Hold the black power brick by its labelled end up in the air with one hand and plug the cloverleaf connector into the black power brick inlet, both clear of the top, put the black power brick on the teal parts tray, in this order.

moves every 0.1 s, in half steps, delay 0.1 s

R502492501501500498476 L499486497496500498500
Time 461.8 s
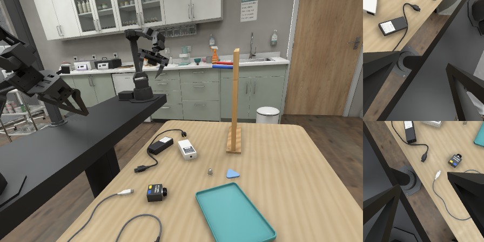C523 R433531362525586546584505446066 L458529472474582449408463488066

R505494504498492495500 L503490495
R510496507494482488500 L506494487495504496500
R514504513488462483500 L510506478495508491500
R519514520483442479500 L515518469497512488500
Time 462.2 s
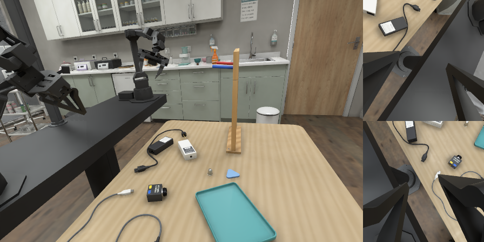C523 R433531363524586545588501453042 L459530472474582450407464489066

R523524526480420473500 L519534460498518486500
R526532534475402468500 L524546454500522482500
R526538539474386466500 L527562447501528479500
R522542542476378467500 L530572441500532476500
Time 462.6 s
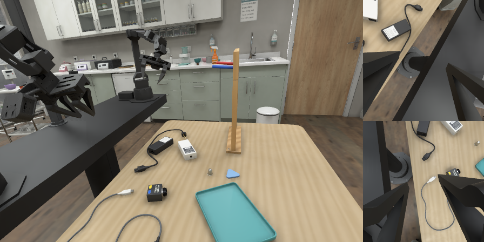C523 R436537367515589544599483501042 L462537466475585453404472499066

R522544543478374467500 L532580438500534476500
R520544543481372469500 L533582434502536477500
R522544543486372469500 L534584432502536477500
R524544542490372471500 L534586432502538477500
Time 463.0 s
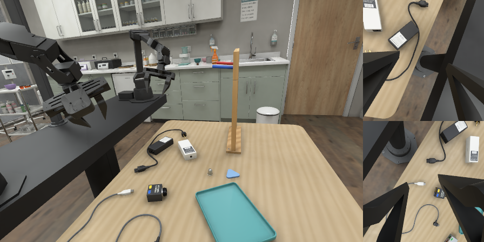C523 R439544373501592539570471566042 L466551458477589460403483517066

R524546542493370472500 L531584435502538477500
R524546542495370473500 L529582439502538477500
R523546544499370475500 L527578444501538479500
R523544544502370477500 L521578450502538481500
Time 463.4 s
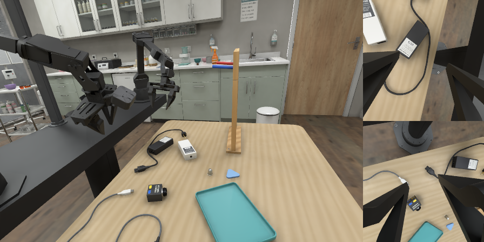C523 R442552379489594532505468595042 L471566450480592468407493537066

R524544542505368480500 L515576459501536483500
R525544541506368483500 L510574465501534483500
R525546541510368485500 L507568472501532485500
R525546541512368488500 L504560478500528487500
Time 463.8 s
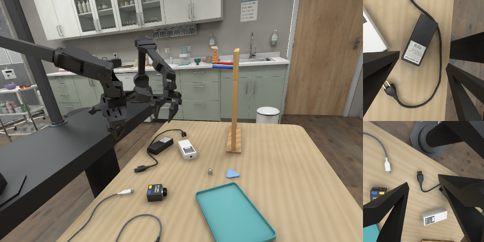C523 R445560385478595523438468572042 L472580446481595474416498554066

R525544541515368492500 L504544482499522488500
R525544541516370494500 L503528484498516490500
R525544541520370496500 L505512485
R527546541522370500500 L505498485495506496500
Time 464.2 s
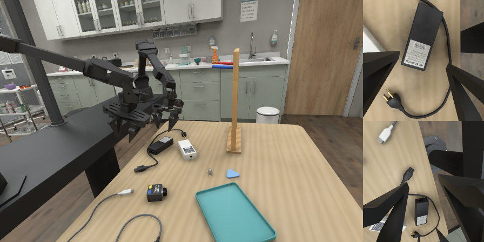C523 R448568390469594511406468509042 L472588445483596478421500562066

R526548539525370503500
R524550538525370508500
R523550535526372510500
R522552533527372513500 L503486488
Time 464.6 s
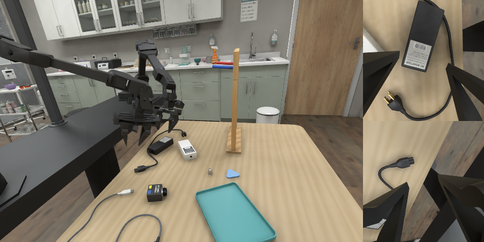C523 R451576395462592499426469441042 L472588445483596478422501563066

R519554529530372516500
R518554526530374521500
R516550523529380523500
R513546519526392524500
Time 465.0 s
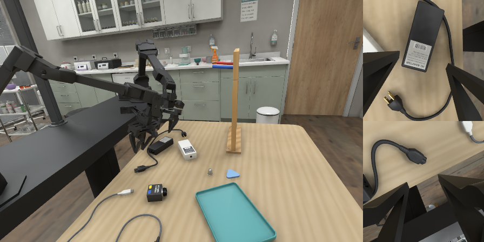C523 R454586399457589485486477404042 L472588445483596478422501563066

R510536516524414520500
R509524513517438515500
R508512511511462510500
hold
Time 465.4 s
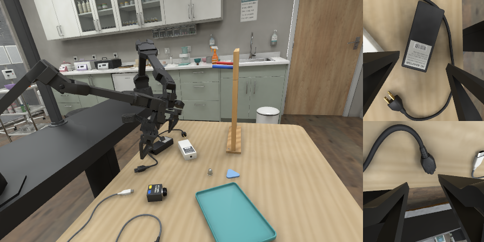C523 R454592400455586477527489404042 L472588445483596478422501563066

hold
hold
R505488503502498496500 L503488488496502498500
R511474496503498493500 L502496486499504497500
R515462487507498490500 L501508483503504495500
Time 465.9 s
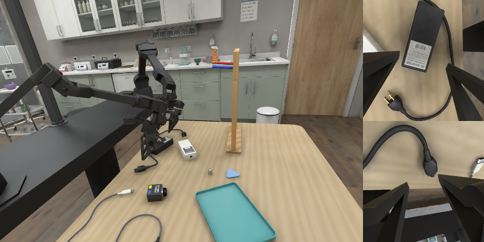C523 R455592400455586476530489405042 L472588445483596478422501563066

R515466478508498488500 L502526477505506494500
R515474472508498488500 L502538472506506492500
R508504475506498492500 L501546470
R500534482501500498500 L498544471
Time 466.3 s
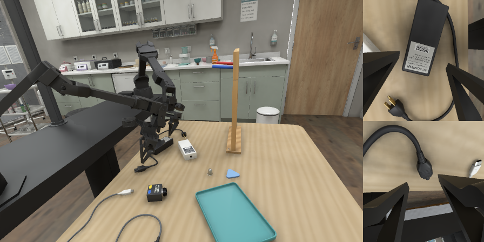C523 R454594396456586476532490406042 L472594443485597482424500565066

R498538490 L499538475
R496536494 L500528478495500497500
R495526496 L500514480
L501500483
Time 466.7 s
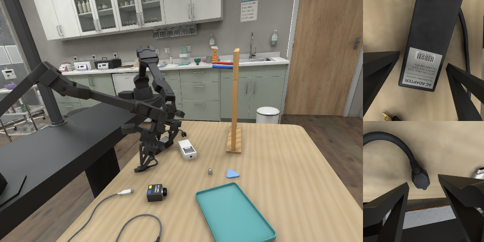C523 R453600395456586476532490406042 L472602441486598484424500565066

hold
hold
R501498498500500500460 L502486486495502497460
R501498498500500500460 L502486486495502497460
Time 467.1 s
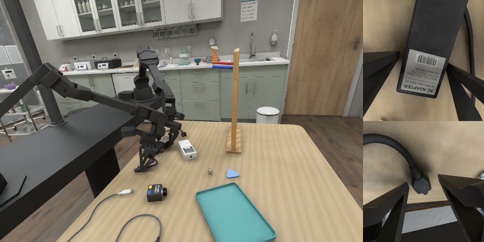C523 R453601395456586476532490406042 L472603441486598483424500565066

R503498499500500500470 L502486486495500497460
L502486486495500497490
R503496499 L502486486495500497490
L502486487496500498490
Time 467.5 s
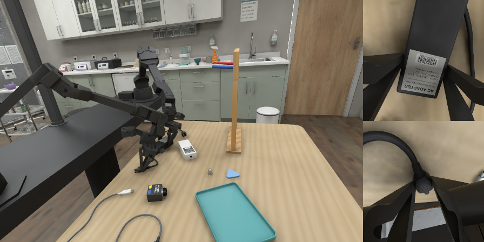C523 R453602395456586476532490406022 L472603441486598483424501565050

hold
hold
R503490499501500498500 L502482487
R507462499503500495500 L503458488495500497500
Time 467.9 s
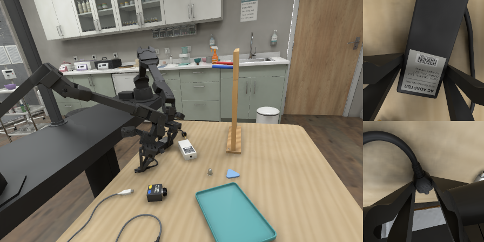C523 R453602395456586476532490406022 L472603441486598483424501565050

R511428496506502492500 L503432488493502497500
R511394496507516490500 L503412488
R514364498510538489500 L504394486
R515360501510566487500 L508370477485498495500
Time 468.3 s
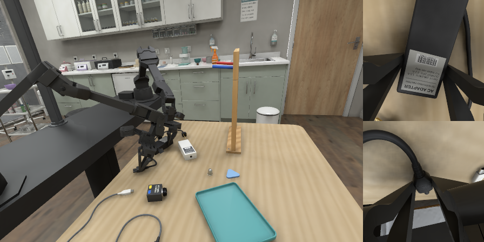C523 R452597393454586478528490405022 L471602442485598485425499566050

R517372501513592486500 L509358471483496494500
R517390501513608486500 L506360478486490496500
R521402503513614486500 L499368488490484498500
R520410505515616487500 L496368489490476498500
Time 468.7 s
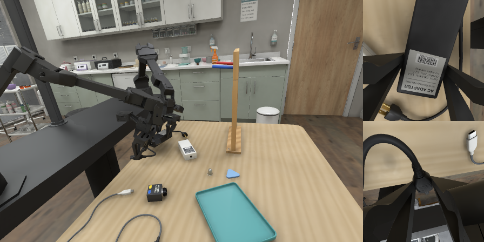C523 R453584393452588502481492402022 L471591441485598484423499563050

R520416505515616487500 L494366490490466498500
R520420505513618486500 L492368489490456498500
R521424503513618486500 L493374488490450498500
R521426503513618486500 L491402476492454498500
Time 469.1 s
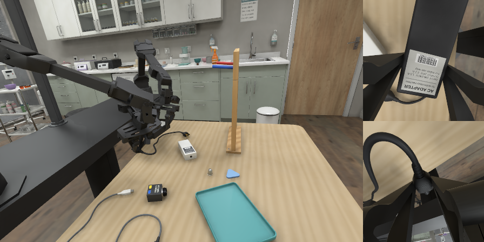C523 R454577394466588532427496432022 L470580442488598482412498547050

R521428503513618486500 L489432466495464497500
R519432507513612486500 L492450461495478497500
R518438513510600487500 L495456460
R520456523507574490500
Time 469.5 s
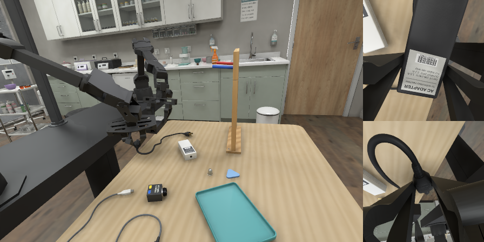C523 R456572394494587548401500488022 L469574439492598481404497529050

R522472533506548492500 L500474480
R519480531 L502468486492498498500
L504462486
L504462486490498498500
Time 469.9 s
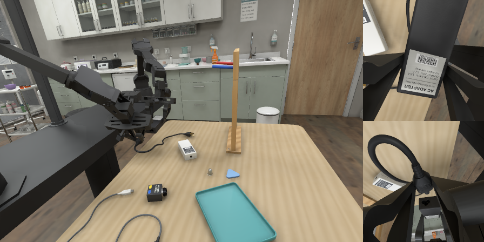C523 R458571397508587549401501515022 L468574438492598481404497528050

hold
hold
R509482513503502499500
R512486526502504501500
R520488543502506505500
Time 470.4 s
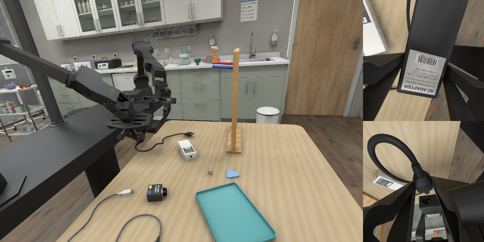C523 R458571398509586549401501516022 L468574437492598481404498528050

R524494556503506508500
R524496556503506508500
R519496549
R517494539503504504500
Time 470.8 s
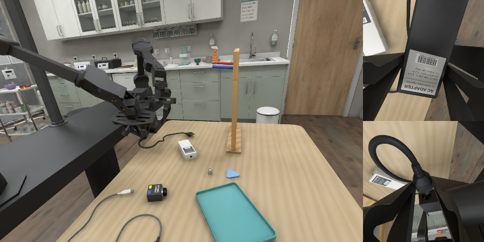C523 R461571405506587550402496520022 L468574437492598481404498528050

R513492533
R511490523502502501500
hold
hold
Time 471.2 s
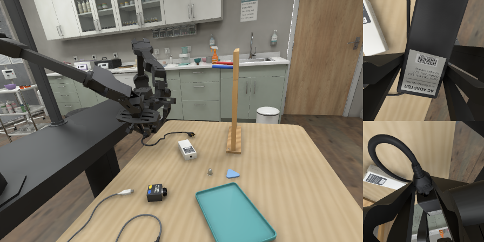C523 R462572409505587550402494521022 L468574437492598481404498528050

hold
R509490509501500498500
R511490510
R513490510498502499500
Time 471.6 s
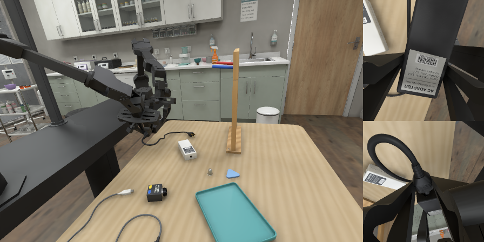C523 R462572410505587550402493521022 L468574437492598481404498528050

R514490509
hold
R510488507
hold
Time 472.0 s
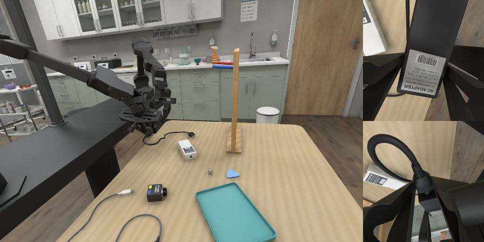C523 R463572410505587548403493522022 L468574437492598481404498528050

L503462488
hold
R509488509502500496500
R510488511
R510488511501500494500
R511488514
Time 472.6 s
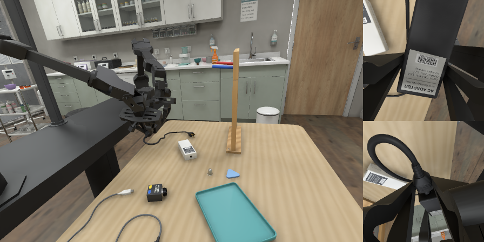C523 R463572411505587548403493522022 L468574437492598481404498528050

R511488514 L502462487
R512486517 L500460487
R510486520504500497500 L496460485489500499500
R508484526 L492460483
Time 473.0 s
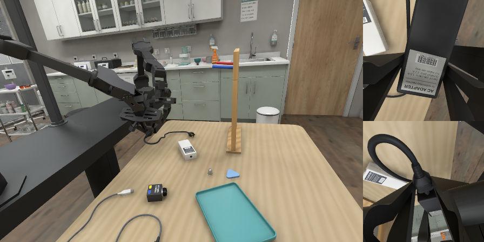C523 R464572411506588548403494522022 L469574437492598481404498527050

R502482534505500498500 L486458478487502500500
R496480540507498499500 L479456475
R496480542 L477456474
hold
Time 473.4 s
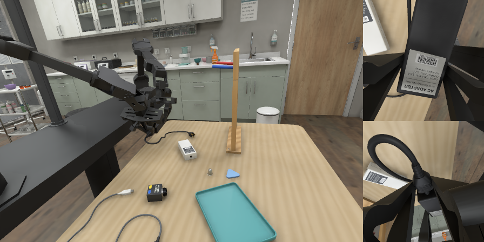C523 R464572412505588547403493523022 L469574438492598481404498527050

hold
hold
R497468516507500494500 L490456480487502498500
R498462495505502494500 L500458487490500498500
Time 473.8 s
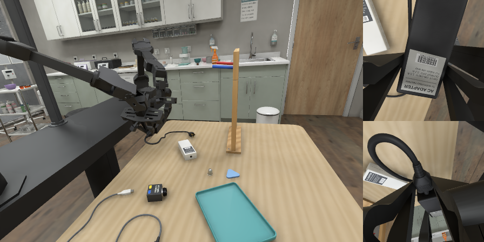C523 R464572412505588548403493523022 L469574438492598481404497527050

R501460485503502493500 L503458488
hold
L511458492
hold
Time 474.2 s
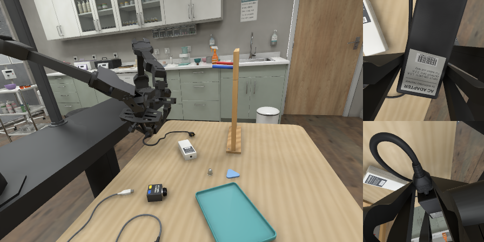C523 R463573410504588547403492524022 L469574437492598481404497527050

hold
hold
hold
R503478499505500494500
R499498497505500498500
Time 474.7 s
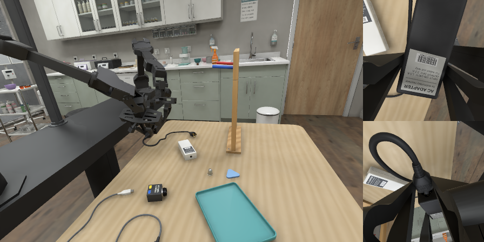C523 R463573410504588547403492523022 L469574438492598481404497527050

R501500498508500497500
R504498500508500497500
hold
R506496501
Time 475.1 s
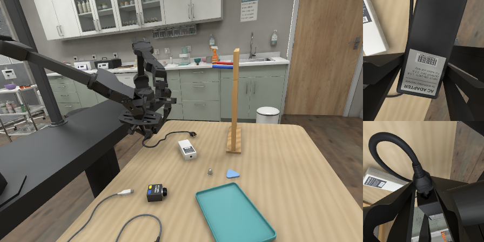C523 R463574410504587550403492522022 L469574438492598481404497527050

hold
hold
R511486510504500495500
R518478517505498494500
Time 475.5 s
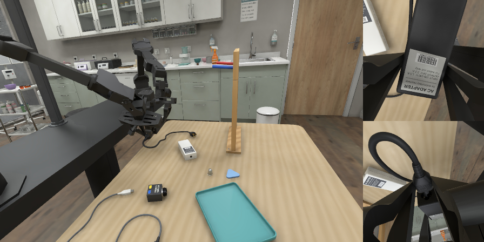C523 R463574410504586550403492522022 L469574438492598481404497527050

R519476520
R518476522
R513482519 L505458489
R508486519 L503456488
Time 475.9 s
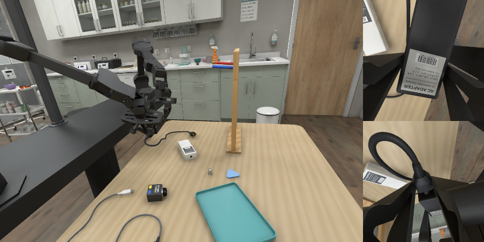C523 R464573411505586551403493521022 L469574438492598481404497527050

R507484523 L498456486490500498500
R503482530505498498500 L493454481489500499500
R503478537 L489454477487500500500
R501476545508498497500 L483452474
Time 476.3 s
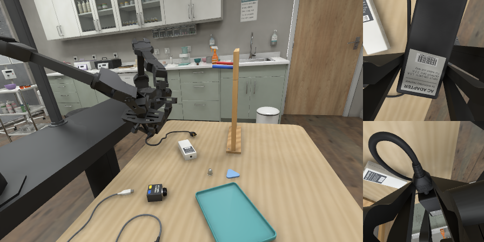C523 R465573412505586551403493522022 L470574438492598481404497526050

R498476546 L482452472
L481452471485502499500
hold
hold
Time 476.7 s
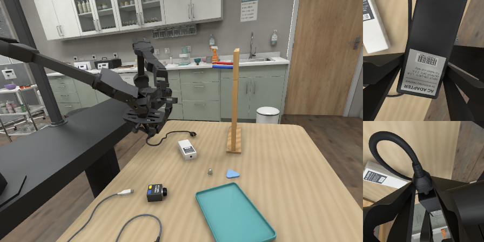C523 R466573412505586551403492523022 L470574438492598481403497526050

R504462520506498492500 L492454479487502498500
R511452501507500490500 L502456487490500498500
R512450497505502489500 L505456489
R513450495
R512450497505502489500
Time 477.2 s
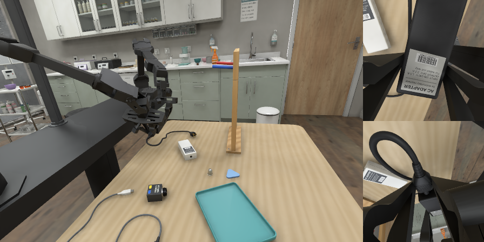C523 R466573412505586551403492522022 L470574438492598481403497526050

R512452499
hold
hold
R508468511505496494500
R508482519504494495500
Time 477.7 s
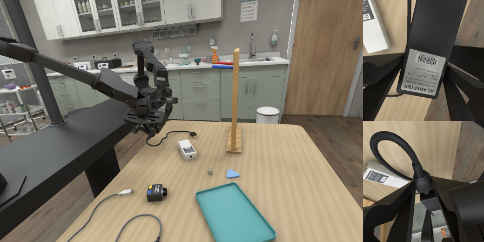C523 R466573411505586551403493522022 L470574438492598481403497526050

R509486522 L503456488
R509490524504496497500
R505490527 L499456484
R501486531505496498500 L492454481489500499500
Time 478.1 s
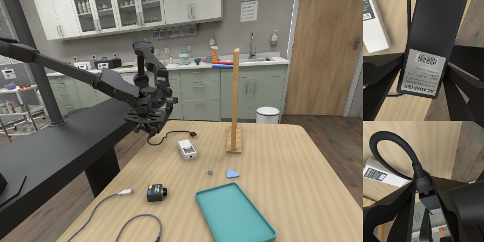C523 R467573412505585552402493520022 L471574439492598482403497525050

R499482539 L487452476487502500500
R498480546507498499500 L481450471
R496478547
hold
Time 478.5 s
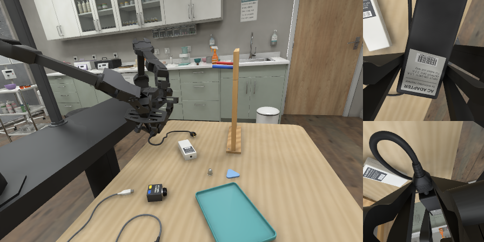C523 R467573413504585552402493521022 L471574439492598482403497525050

hold
hold
R504462520506498492500 L491454478487502498500
R512452499507500490500 L502456487490500498500
R513450495 L503456488
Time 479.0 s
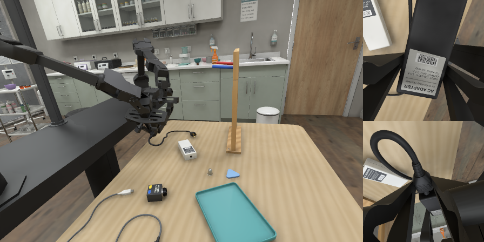C523 R467573413504585552403492521022 L471574440492598483403497525050

R512448494507502490500
R511450496
L505458489
hold
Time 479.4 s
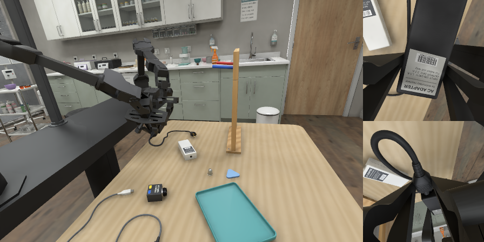C523 R468573412505585553403492521022 L471574439492598482403496525050

R509452500
R504456491502498492500
R498460481499494493500
R493460477498490495500
R495462478498490495500
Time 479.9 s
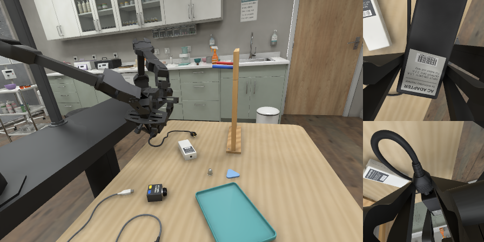C523 R467573411503586551402492519022 L471574439492598482403496525050

R499474488500494496500
R504486502499498497500
R506488512
R508488517
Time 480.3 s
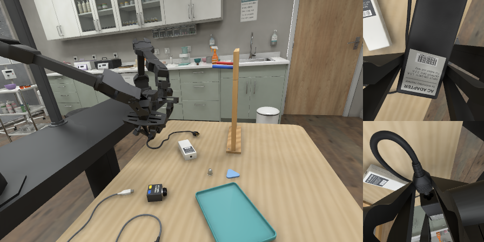C523 R466574408501587550402491516022 L471574439492598482403496525050

R510486520
R510488520
R509488518
R509488518
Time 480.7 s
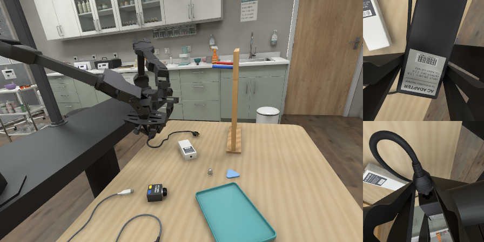C523 R466574410500587550402491516022 L471574439492598482403496525050

hold
hold
R509488509
hold
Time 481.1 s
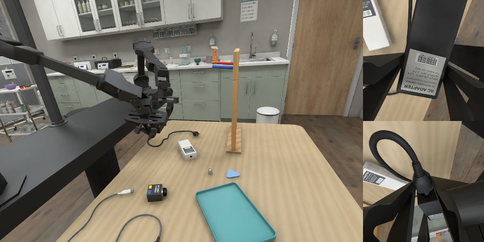C523 R466574412500587550402491516022 L471574439492598482403496525050

hold
R509486509
R510486511
R510486511
R510486511
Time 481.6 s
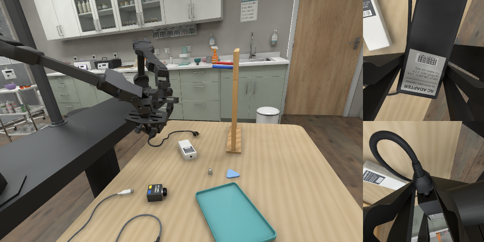C523 R467574412501587550402491516022 L471574439492598482403496525050

R508486511
R509486509
R507486508
hold
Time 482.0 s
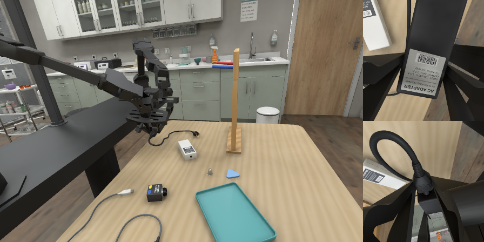C523 R467573413501587550402492516022 L471574439492598482403496525050

hold
hold
hold
hold
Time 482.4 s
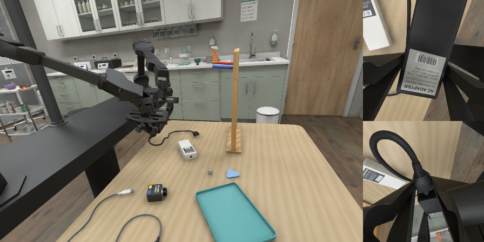C523 R467573413501587550402492516022 L471574439492598482403496525050

hold
hold
hold
hold
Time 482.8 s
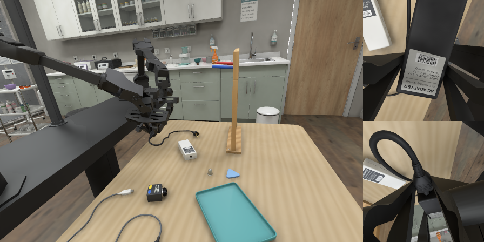C523 R467573413501587550402492516022 L471574439492598482403496525050

hold
hold
hold
hold
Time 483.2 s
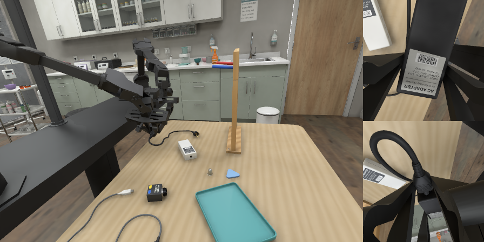C523 R467573413501587550402492516022 L471574440492598482403496525050

hold
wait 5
R506488507503498499500
hold
R506488510
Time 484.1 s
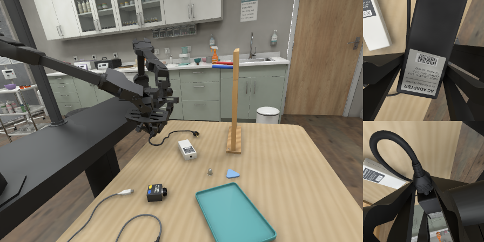C523 R467573413500587550402491516022 L471574440492598482403496525050

hold
R508488511
R507488514 L503458488
R505486518 L502458487
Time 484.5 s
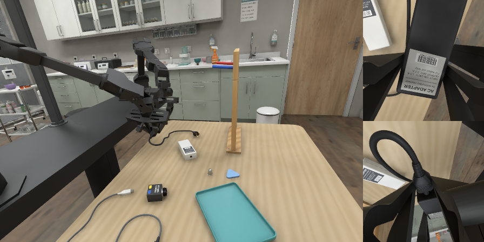C523 R467573413500587550402491516022 L471574440492598482403496525050

R502484523504500497500 L496458485
R502482528 L493456481489500499500
R500480533505498498500 L489456477487500498500
R500480533506498496500
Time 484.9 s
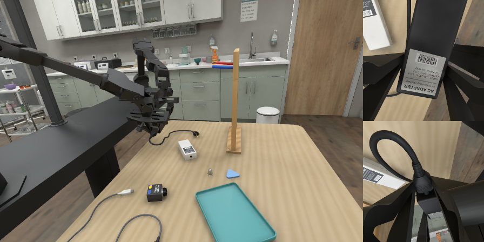C523 R467573414500587550402491516022 L471574440492598483403496524050

hold
R499480530
hold
R496478536508498497500 L484454473485502499500
R487462560514498498500 L462450458480504504500
R475448586523498498500 L440446440474504508500
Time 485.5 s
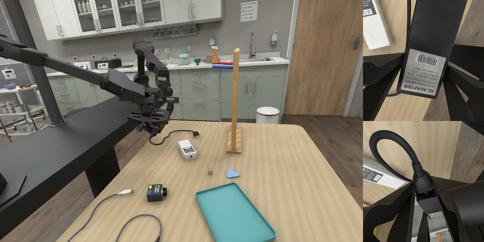C523 R467573415500587550402490516022 L471574440492598482403496524050

R467446597523496498500 L424444435473506510500
R467446597 L417444432472508507500
R468446596 L418446435473510505500
R467448593 L421446438
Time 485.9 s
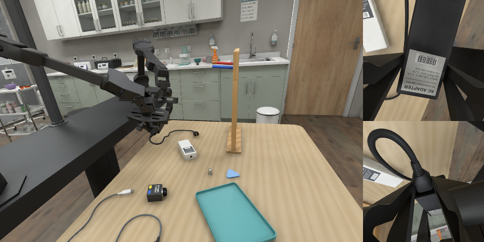C523 R467573416500585552402489517023 L470574438490597480403495523050

hold
hold
R484454561513496495500 L453448458481506502500
R497460534512500494500 L480452473484502501500
R509468509505500494500 L500456487490500498500
R517476488501502494500 L515460501495498496500
R517478482499502493500 L521460503
R517476484 L519460502
R516474490501502494500 L514458498493498497500
R512472497503502495500 L508458493
R512470499 L506458492490500498500
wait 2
R511470501503502495540
R511470501503502495540
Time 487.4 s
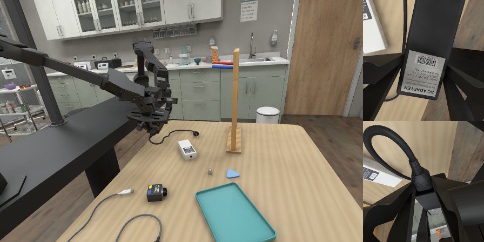C523 R467573416499585553402489517022 L469574438489597480403494523050

R511470501503500493535
R510470502503500493500
hold
R502462505
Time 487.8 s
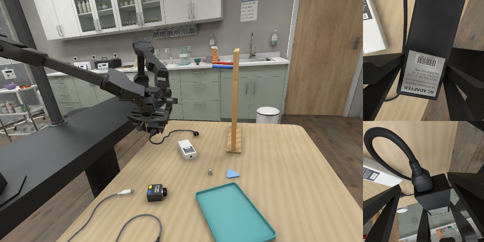C523 R467573416500585552402489517066 L469574438489597480403494523050

R494454508506500492500
R489452508
R490452511
R498470514511500492500
R502492519519502493500
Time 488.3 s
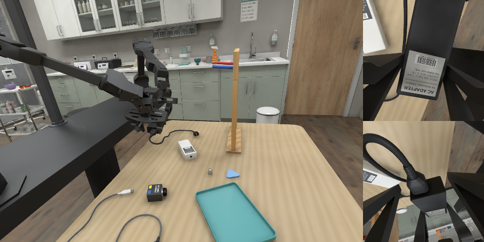C523 R465573416499585553402488517066 L469574438489597480403494523050

R511494534531504490500
R514492544543506489500
R514494544542506491500
R513494537537506493500
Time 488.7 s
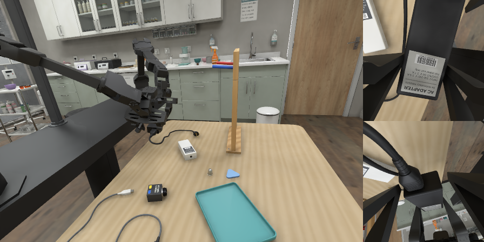C523 R465573421503576565402490515066 L469574438489597480403494523050

R510494525
R507494512512506497500
hold
hold
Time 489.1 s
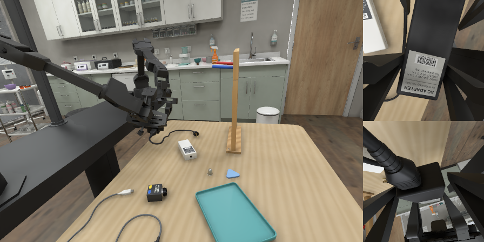C523 R467573425506567574402491516066 L469574438489597480403494523050

R504494502503502499460
R504494502503500499460
R502494501503500499460
R502494501503500499490
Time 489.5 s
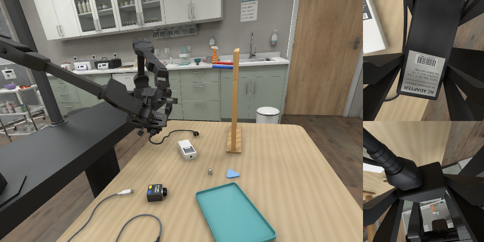C523 R467573425506567574402491517050 L469574438489597480403494523050

R502494501501500498490
R502494501500500500490 L505456489
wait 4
L505456489491500496516
hold
L507456490
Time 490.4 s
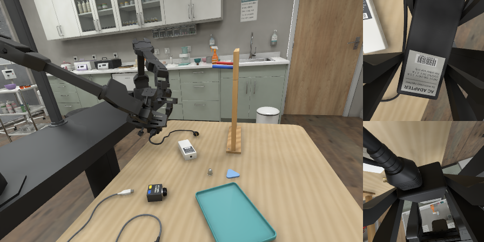C523 R466574425506567574402490516050 L469574438489597480403494523066

R505484504504502497500 L507452490
L510434494
R505478503 L514412498489498495500
R513450495505506494500 L517384506
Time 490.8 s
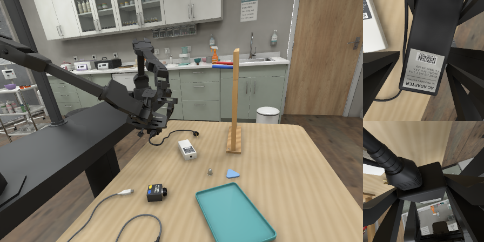C523 R466574425505567574402490517050 L469574439489597481403494523066

R525416485506514487500 L516360514
R536382471506526487500 L505352536
R549346457505538485500 L494354559490500498500
R559330441504550486500 L482366580
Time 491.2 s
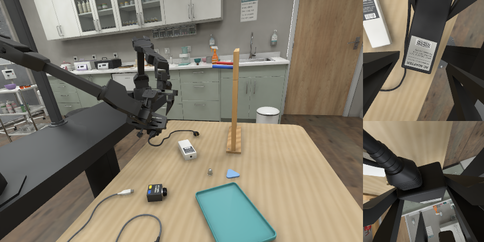C523 R468571422510568573403489524050 L470561442490597479403495523066

R563336428502560486500 L477380586
R570352414502568487500 L478398574493500497500
R574370404500574487500 L484416557
R577390399500576487500 L492438536
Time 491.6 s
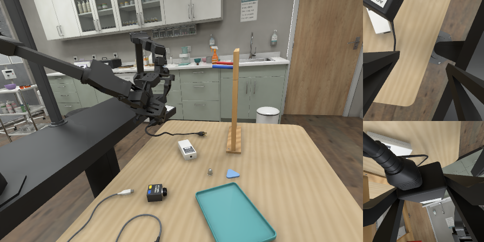C523 R477556412532569565416489553050 L467549454489597479403494523066

R578410395500576487500
R582438397499576488500
R585464399497576492500
R585470399495574491500
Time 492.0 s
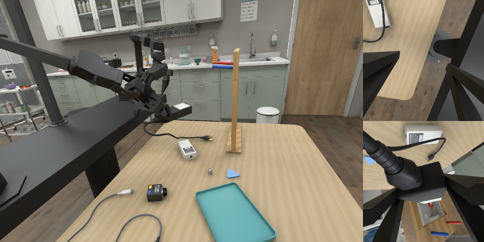C523 R488552396553572544445490583050 L466546457489597480403494523066

R584472398494572490500
R579484398493572492500
R576488396492572494500
R576486395490572493500
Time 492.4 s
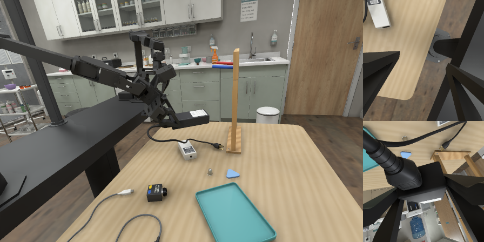C523 R498553381566573517484491598050 L466546457489597480403494523066

R575484392489572495500
R575486392489572495500
R575492394489572495500
R572508395491572496500
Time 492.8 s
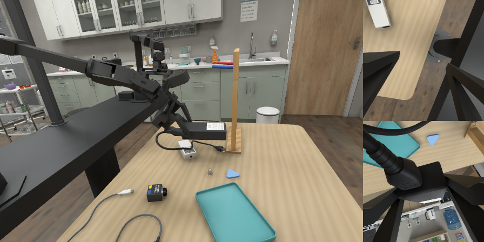C523 R508555365566574487524495597050 L466546457489597480403494523066

R568526397491572496500
R562550406493566497500
R556572418493556497500
R546588440495538496500
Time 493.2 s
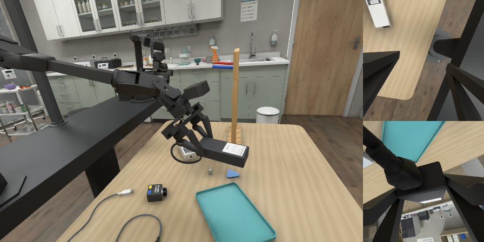C523 R517563350555574461558499581050 L466546457489597480403494523066

R534596461495524496500
R523596480
R518590491496506494500
R517570497499502493500
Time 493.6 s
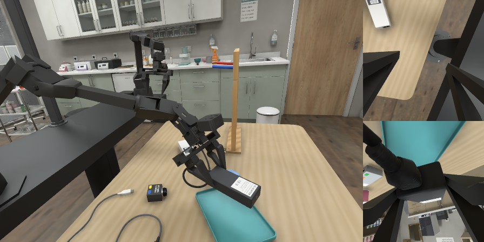C523 R520582344548574452570501572050 L466546457489597480403494523066

R516544499
R517514501
hold
hold
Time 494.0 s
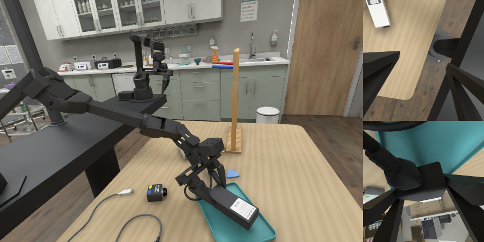C523 R520594344547574452570502571050 L466546457489597480403494523066

hold
hold
R511486505497498492500
R508502511493496492500 L501464503
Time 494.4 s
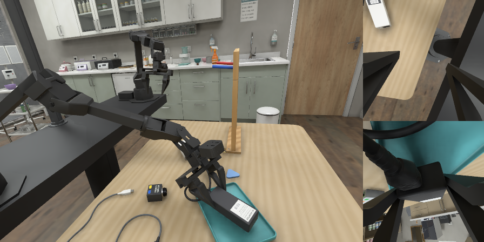C523 R520594344547574452570502571050 L466546457489597480403494523066

R511506514494496490500
R515504516494496490500
R516500512496496489500
R517496506
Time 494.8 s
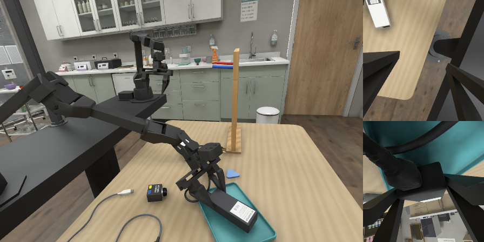C523 R521598345549571450570502572050 L466546457489597480403494523066

hold
R515484505
hold
hold
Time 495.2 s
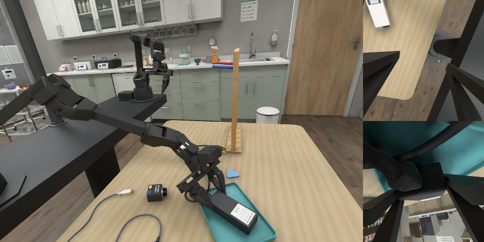C523 R521599345551570450569502572050 L466546457489597480403494523066

R511482505500500496516
R509482504
hold
R507478503
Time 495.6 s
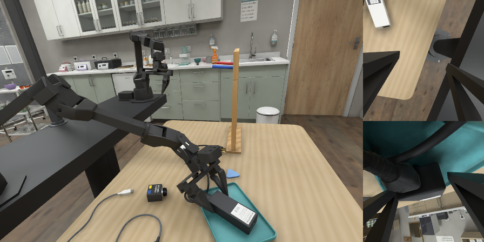C523 R521599345551570450569502572066 L466546457489597480403494523066

R505450509501500494500
R499418517500500491500
R486390529501500489500
R477358540
R457346544502498486500
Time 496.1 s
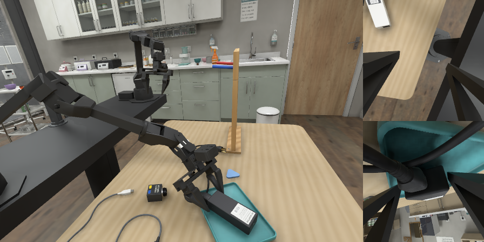C523 R517596348550570449569503572066 L466546457489597480403494523066

R434352542
R420362533503498488500
R416374524
R430390513
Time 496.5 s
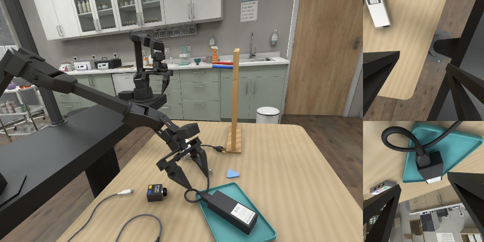C523 R505583353550570450569502572066 L466546457489597480403494523066

R448408506501500489500
R473426505
R489438504
hold
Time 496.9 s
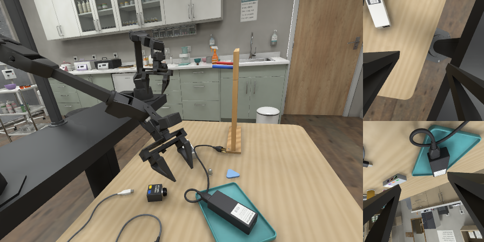C523 R497577353551570449569502572066 L466546457489597480403494523066

hold
hold
hold
hold
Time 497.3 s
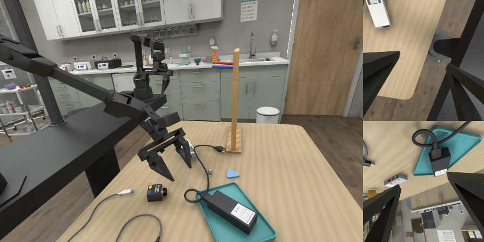C523 R497577353550570449569502572066 L466546457489597480403494523066

hold
hold
hold
hold
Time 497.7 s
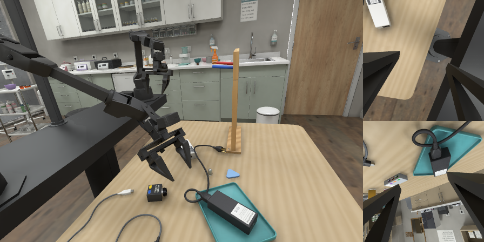C523 R497577353550570449569502572066 L466546457489597480403494523066

done
